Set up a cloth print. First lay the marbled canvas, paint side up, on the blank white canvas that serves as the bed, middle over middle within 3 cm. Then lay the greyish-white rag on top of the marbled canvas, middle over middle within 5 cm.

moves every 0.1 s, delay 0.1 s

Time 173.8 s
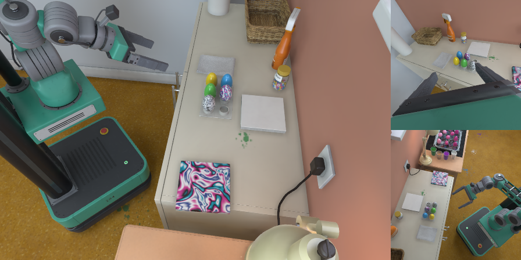C554 R468628409573559533543498410110e355570439

hold
R502502495498499500500
R505505488495498499493
R510509478491496499500
R514513468487494498492
R517515461484493498500
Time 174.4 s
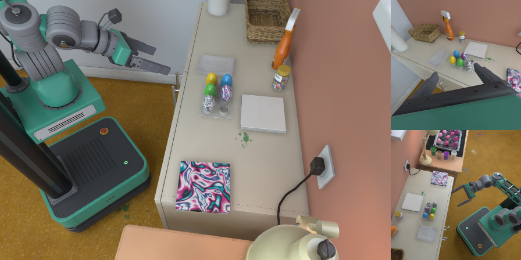C554 R470630404573561531546490412099e357569437

R518517458482493497494
R519517456481492497500
R519517456482493497495
R519517455482493498500
R519517455481493497494
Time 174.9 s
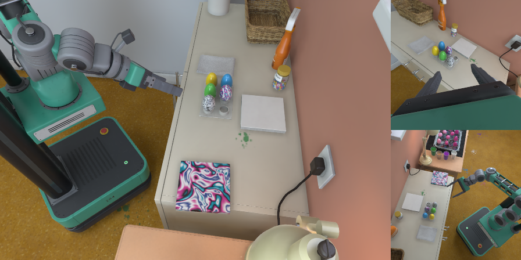C554 R479639383572566522556464425087e367569424

R519517456481492497500
R519517456481493497495
R519517455481493497500
R519516456481493497494
R519516456482493497500
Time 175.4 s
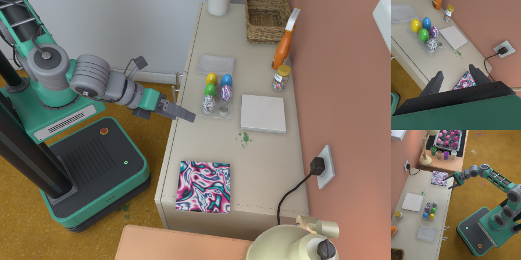C554 R488647362572568511563442448071e376572412

R520515456481493497495
R519516455481493497500
R519515456481493497495
R519517456482492497500
R518519459482493497500
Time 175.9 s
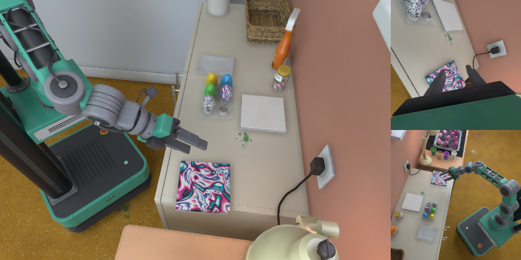C554 R497655341574567501565428476060e385578400

R514522468485494498500
R508523482489496498500
R503518494
hold
hold
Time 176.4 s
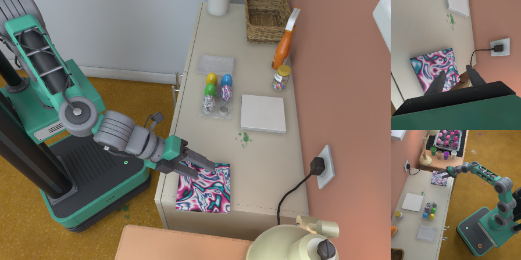C554 R502664331576564495564424495060e391584392

hold
R500500500499500500500
hold
R505503498
R511508495
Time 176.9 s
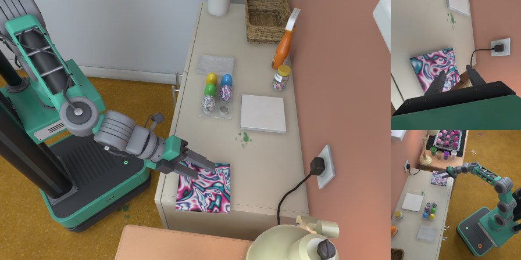C554 R502665331576564494564423495060e391584392

R517514492
R518517491
R514516492
R507513496
R501508499
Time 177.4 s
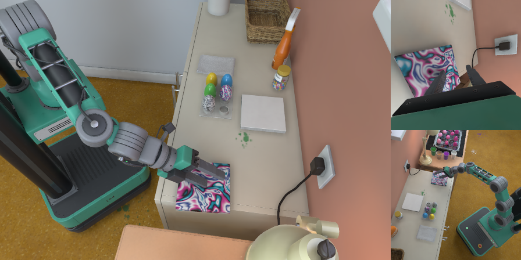C554 R509671327576565494564424495060e396590388

hold
hold
R493504503
R485504506
R474505509
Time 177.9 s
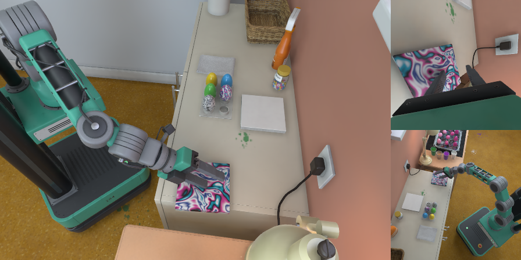C554 R508672327577564494564423496059e397590387

R468505511
R462505513
R461505514
R465505513
R472505511
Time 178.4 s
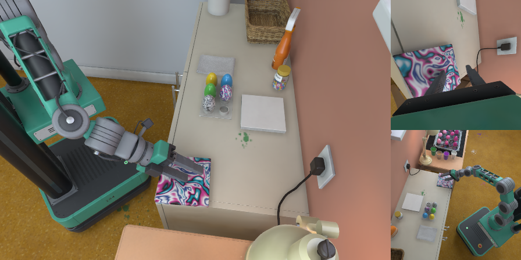C554 R493672333577563493563422496059e388583393

R480505508
R486503505
R490495503
R489486502
R475484503
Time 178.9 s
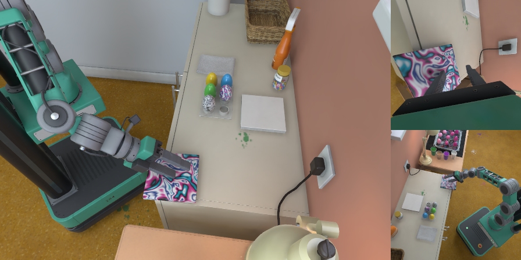C554 R485671335577564494564423495060e383580396

R458492503
R447500504
R449503504
R459502503
R471502502
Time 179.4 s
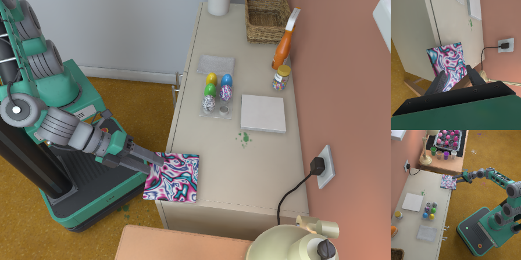C554 R465668337577564494564423495060e374575403

R485502501
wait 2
R500500500500500500500
hold
R500504500
R501511500
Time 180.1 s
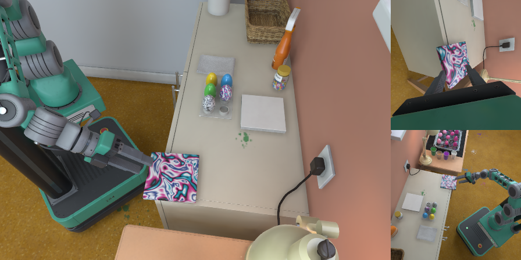C554 R459669337576564494564423496060e371575404

R502520501
R502526501
R506527500
R512523499
R518516499
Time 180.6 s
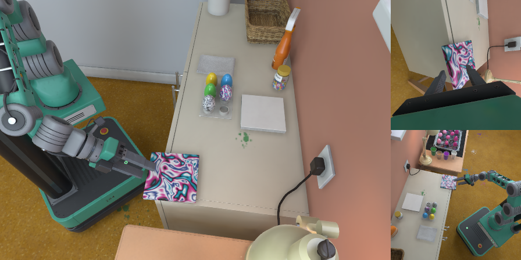C554 R460678337576564494564423495060e373577399

R519511499
R516507499
R512505499
R507502499
hold
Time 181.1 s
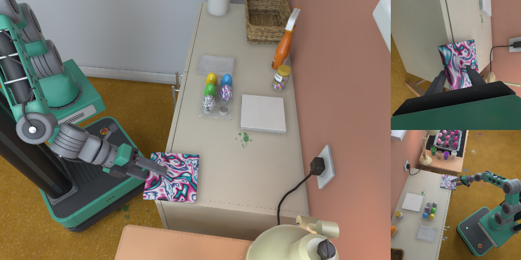C554 R468683337576564494564423496060e378580395

hold
R500500500500500500460
R500500500500500500460
R500500500500500500460
hold
R500500500500500500460
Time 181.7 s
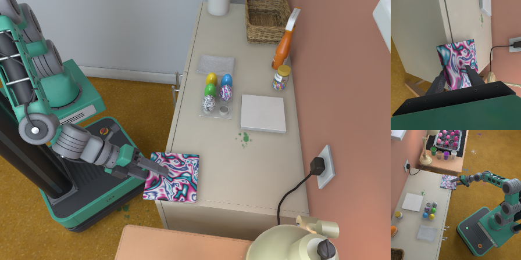C554 R469683337577564494564423496052e378580395

R500500500500500500460
R499502501501500501490
R499508501501500503490
R500507501501500505490
R499499501501500505490
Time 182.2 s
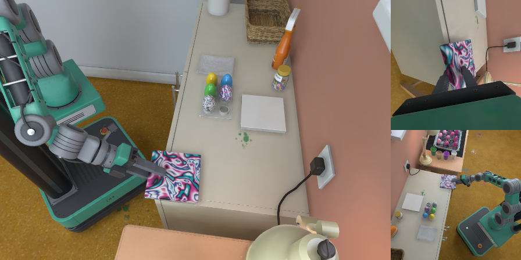C554 R469681336580560494560420496036e378580394

R499487502501500506490
R501478502500500506490
R505472501500500506490
R510469500500500504490
R514468499500500503490
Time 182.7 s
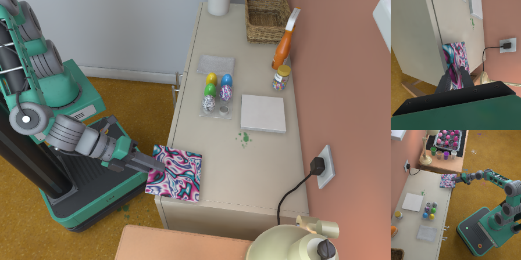C554 R470672337578563494562422495025e376578399

R515469500501500502490
R515468499500500502490
R511470499500500502492
R509472499500499501492
R504482500500500500492
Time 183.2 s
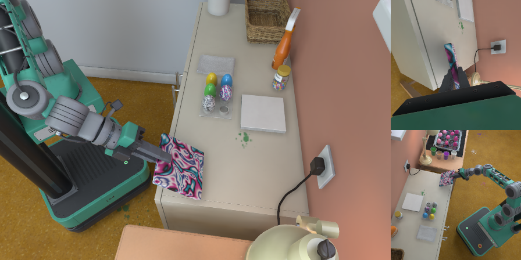C554 R476657336576564494564423495015e376575404

R502493500500500500492
hold
hold
hold
R508499507500499499500
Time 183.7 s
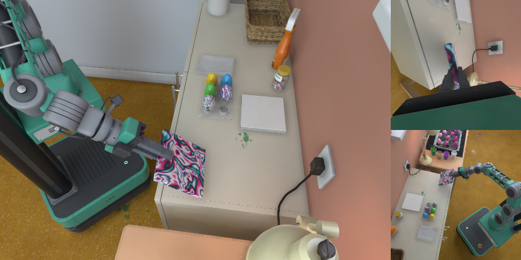C554 R477654336576564494564424495015e376574405

R518499515500497499500
R531499526500495500500
R539499532500494500500
R546498538500494499500
R548498540500494499500
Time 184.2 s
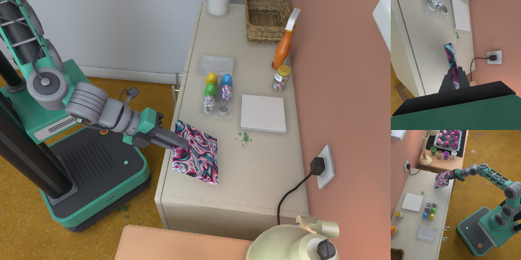C554 R490654346576564499564424499015e379575405

R548498541500493499500
R548498540500493500500
R547498540500493499500
R548498541500493499500
R547498540500493499500
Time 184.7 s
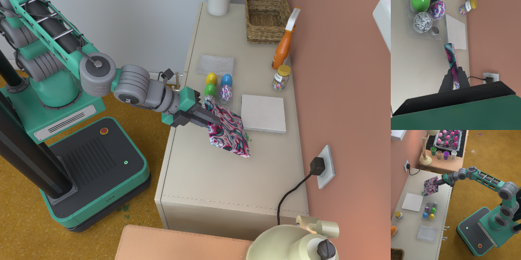C554 R513653365576564507564423506015e389577406

R548498540500493499500
R548498540500493499500
R547498539500493499500
R546498538500494499500
R544498536500494499500
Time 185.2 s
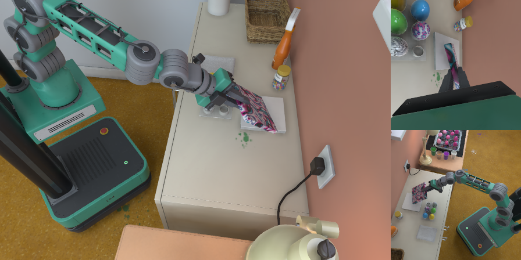C554 R535652384575564516563423514015e402583406

R535499530500495499500
R526498521500496499500
R513499511
hold
hold
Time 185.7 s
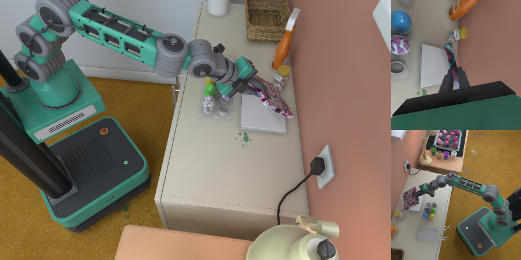C554 R549652395574564521561423518015e413591407

hold
hold
R502504500
R504509500
R505513501
R505512501
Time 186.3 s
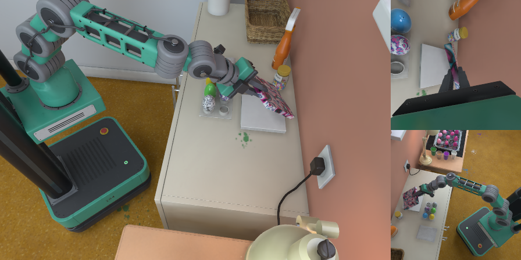C554 R549653395574564521561423518015e414591407

R504510501
R503509501
R502506501
R501503501500500501531
hold
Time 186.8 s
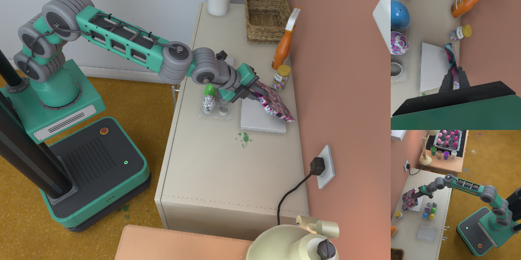C554 R551659396574564521561423518015e416594406

hold
hold
hold
hold
hold
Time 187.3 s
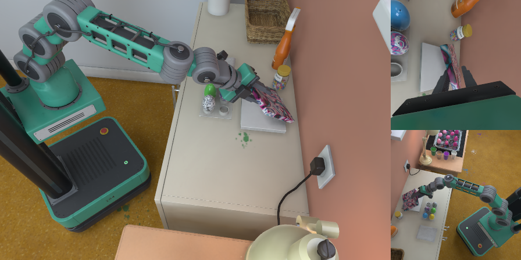C554 R551659396574565521562424518035e416594406

hold
R499501500
R495507499
R491515497
R489522496
R489524496
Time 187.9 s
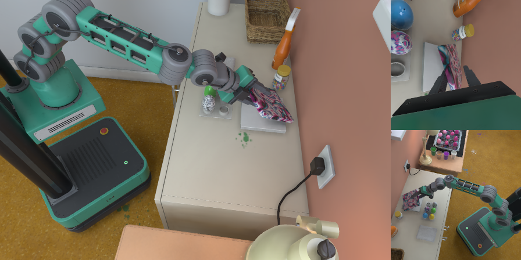C554 R550661396574564521562424518046e415593406

R490525497
R492522498
R491517498
R490508497
R488502497
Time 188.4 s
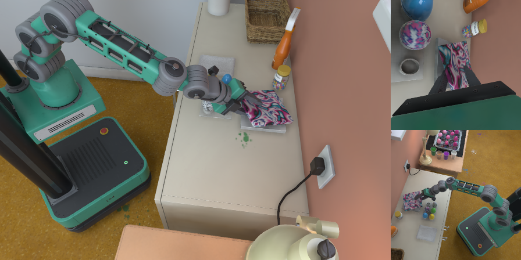C554 R545672394574565521562424518046e415594405

R488500497
R488501497
R489499497
R488500497
R488500497
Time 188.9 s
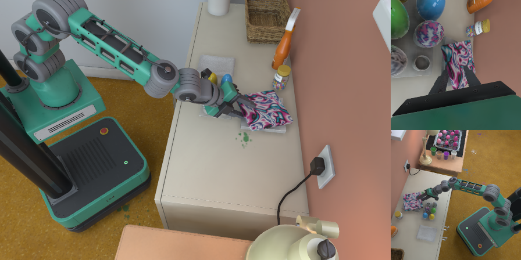C554 R539673393574564521562424518046e411591405

R491500497
hold
hold
hold
hold
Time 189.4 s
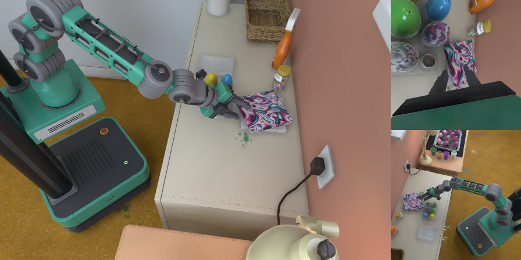C554 R536673392574564521562424518046e409589405

R500489500501501500500
R499477502503502501500
R497464509506506502500
R495462519510509505503
R493466528513511506500
R491474532515512507504
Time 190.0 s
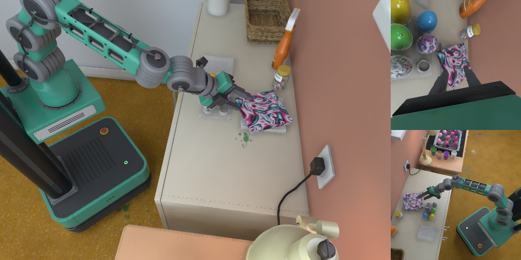C554 R535661395573565520565424508046e405585408

R490482535516513507500
R490484537515513507506
R490489538515513507500
R490492539515513507500
R490495539515513507500
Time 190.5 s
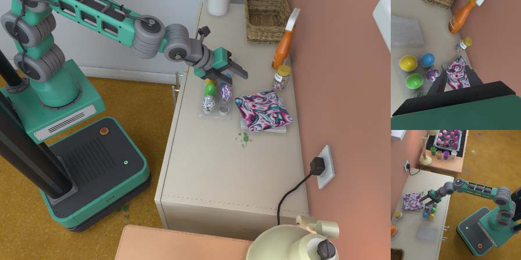C554 R531652411570568522571434475052e398579416

R490496539515512507500
R489498540516512507500
R489499540515513507504
R489501540515513507500
R490502540515513507505
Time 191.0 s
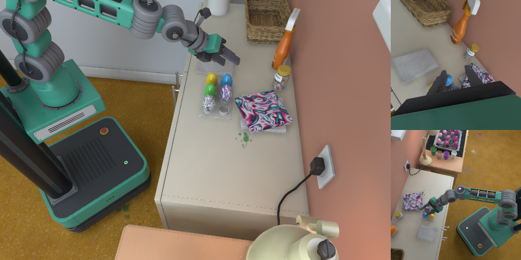C554 R526650430568570524569453445052e393575423

R490505539516513507500
R490507538515512507506
R490511538515512507500
R491514537515512507500
R491521535515513507500
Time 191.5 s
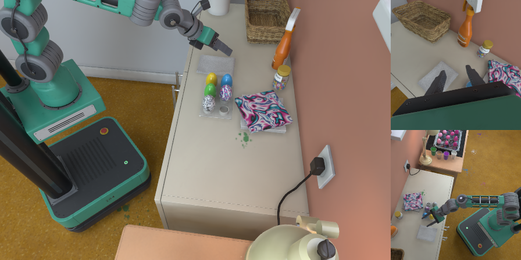C554 R521653449565571528558477422058e390574427

R492525529514512506500
R494528519511509505500
R498526509507506503500
R500517503
R500508501
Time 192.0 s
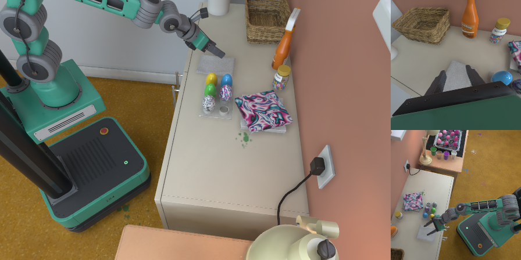C554 R518663461564571531545498411058e392576430

hold
hold
hold
R505508502501500500500
R511516506
R515527508
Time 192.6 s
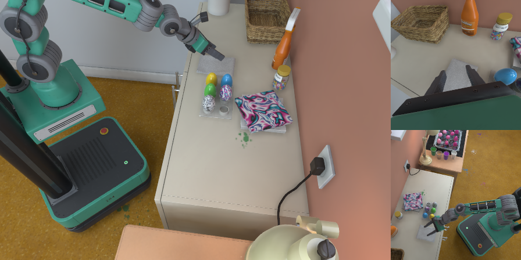C554 R518667461564570531544500410058e393576430

R516529509
R511527506500500500500
R506521503
R501513501
R499510500
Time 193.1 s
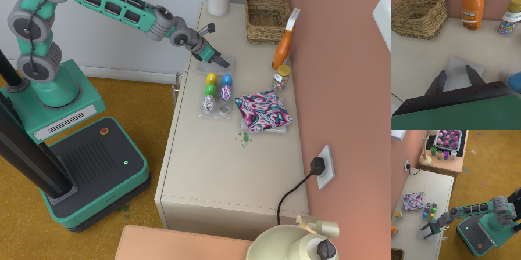C554 R524678464563571532544501410058e403582431

hold
R499504500
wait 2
R500504500500500501490
R499504500500500501490
R499504500500500501490
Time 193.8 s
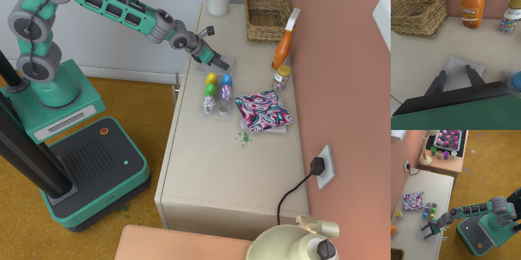C554 R524681464564570532544500410058e404582432

hold
R499504500499500501490
R499504500499500501490
R499504500500500501490
R500504500500500501490
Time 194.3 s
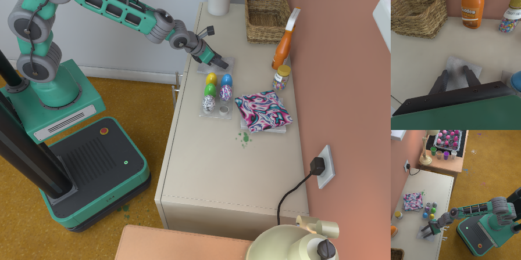C554 R524681464564570532544500410041e404582432

R500504500500500501490
R499504500499500501490
R499504500500500501490
R499504500500500501490
R499504500500500501491
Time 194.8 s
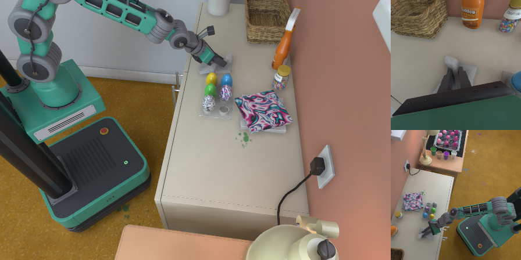C554 R524681464564570532544500410019e404582432

R499504500499500501494
R499504500499500501495
hold
hold
hold
R499504500500500501490
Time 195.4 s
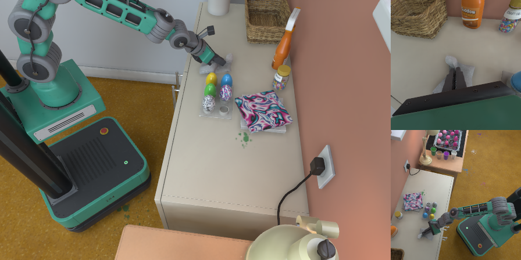C554 R524681464564570531544500410005e404582432

hold
R499499500
R500491500
R501476500
R503459501
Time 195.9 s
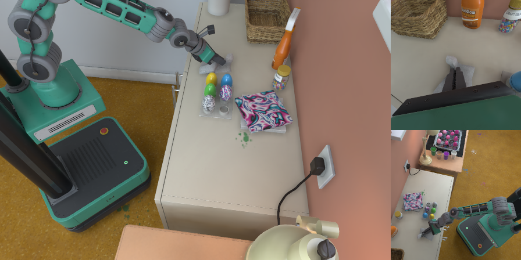C554 R524679464563571531544501410005e404582432

R503447501
R503443502
R503447501
R503457501
R502471500
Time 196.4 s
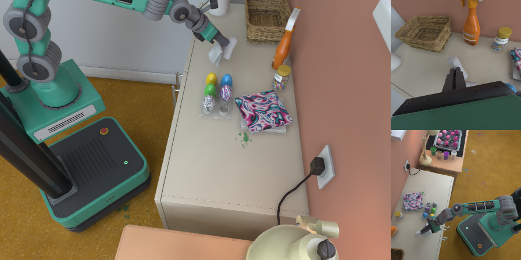C554 R526655465563571531544500410005e396577431

hold
R500496500
hold
hold
hold
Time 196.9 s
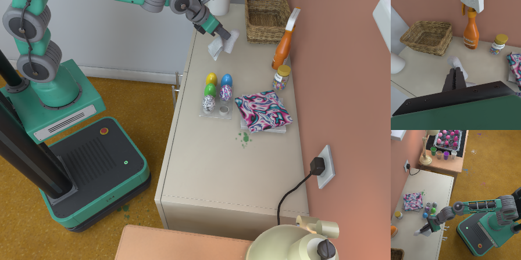C554 R526650465563571531544501410005e395576431

hold
hold
hold
hold
hold
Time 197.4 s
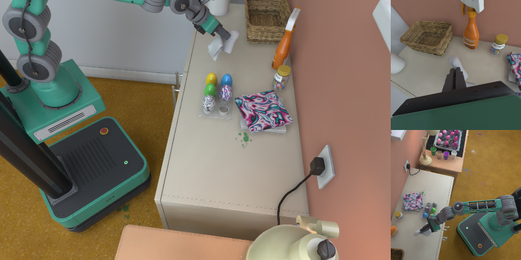C554 R526650465563571531544501410005e395576431

hold
hold
hold
hold
hold
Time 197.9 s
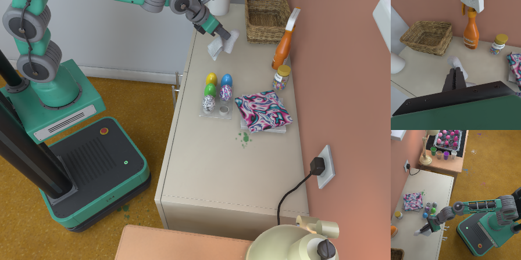C554 R526650465563571531544501410005e395576431

hold
hold
hold
hold
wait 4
R504492493499498499500
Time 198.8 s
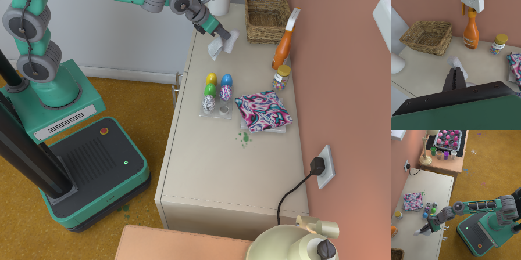C554 R526650465563571531544501410005e395576431

R508483485498497497500
R513473473497495496500
R516469464496494495500
R521470454496494494500
R523477449497495494500
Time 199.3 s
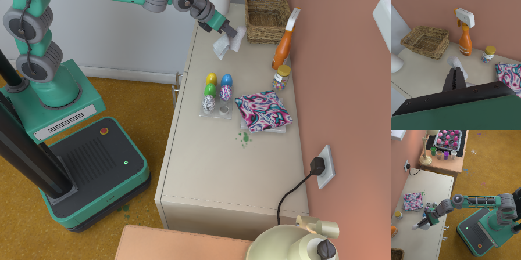C554 R530641456565569532549495413005e396576428

R525487446498496494500
R526493445498497494500
R526499444499497495500
R526504444500498495500
R525512445
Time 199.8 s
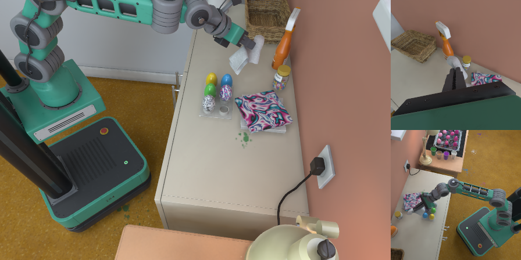C554 R543635428568564534554487417004e406582418

R524519448501500497500
R522529452502501499500
R520535458503502500500
R517539467504503501500
R516541476504504501500
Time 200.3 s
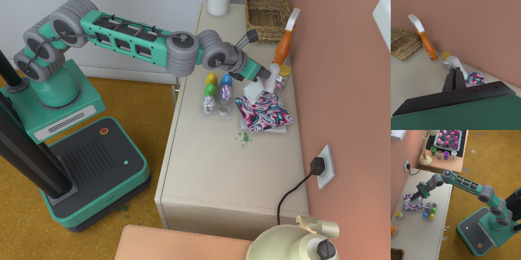C554 R553647405570562536553488416005e419597404

R513539486504504501500
R512537492504505502500
R510536496505505502500
R509534498505504502500
R507528499504503501500
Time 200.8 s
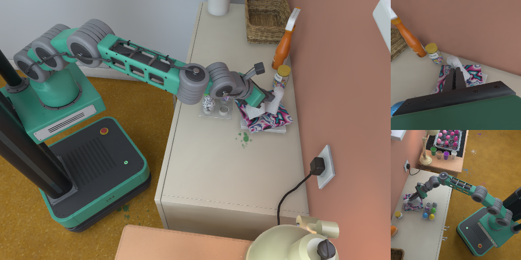C554 R559665400570561535547497412005e426610399

R505521499502502501500
R503512500501502501500
hold
R500502500
R500502500500500500500
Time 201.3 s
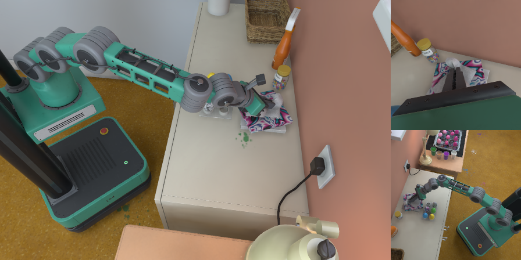C554 R561672399571561535545500410005e429615399

hold
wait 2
R500502501500500500540
R500502501500500500540
R500502500500500500540
R500502500500500501540
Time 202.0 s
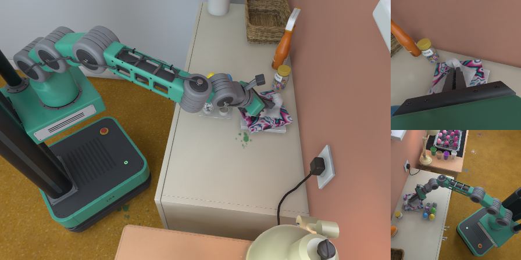C554 R561672399571561535545500410005e428615399

R500502500500500501540
R500501501500500500540
R500501501500500500540
R500501501500500500533
hold
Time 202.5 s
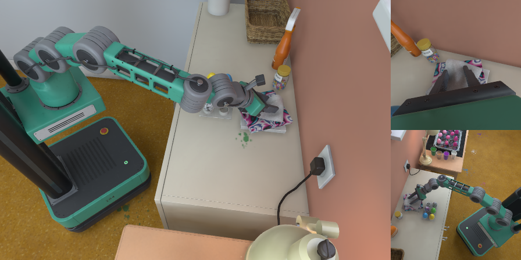C554 R561672399571561535544500410049e428615399

hold
R499501500
hold
R499496500499499500500
R498487499498498500500
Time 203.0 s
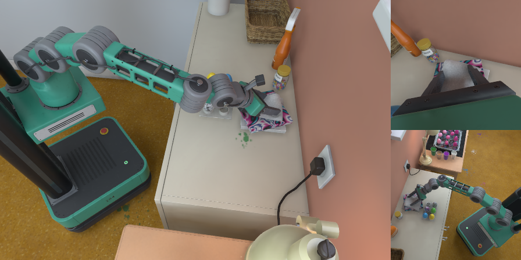C554 R561672399571561535544500410068e428615399

R493474496497498499500
R487464493496498498500
R479460489496498498505
R471461484496499499500
R466464482496500499509
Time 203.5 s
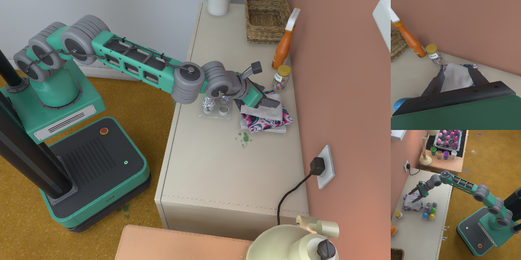C554 R555659396571561534547494412068e424607399

R465467482496501499500
R470474486497501499503
R478481489
R487489494499500500500
R494494497
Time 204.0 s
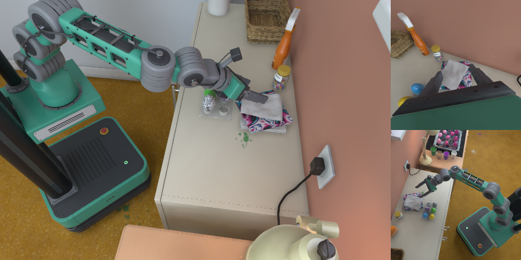C554 R541645389573561530545489412078e411592401

R498499499
hold
hold
hold
hold
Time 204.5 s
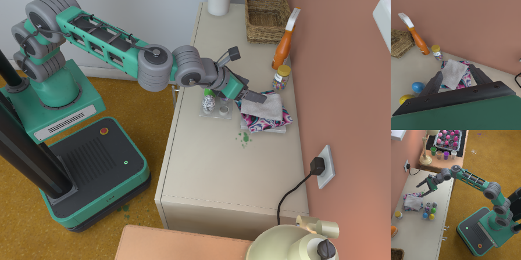C554 R540645388573561530546489412078e409591401

hold
hold
hold
hold
hold
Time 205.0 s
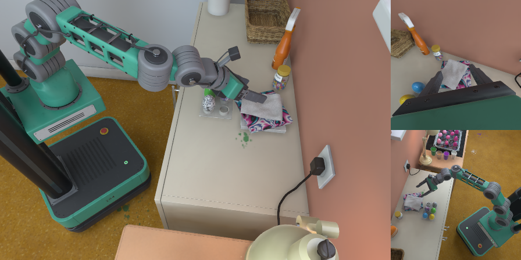C554 R540645388573561530546489412078e409591401

done
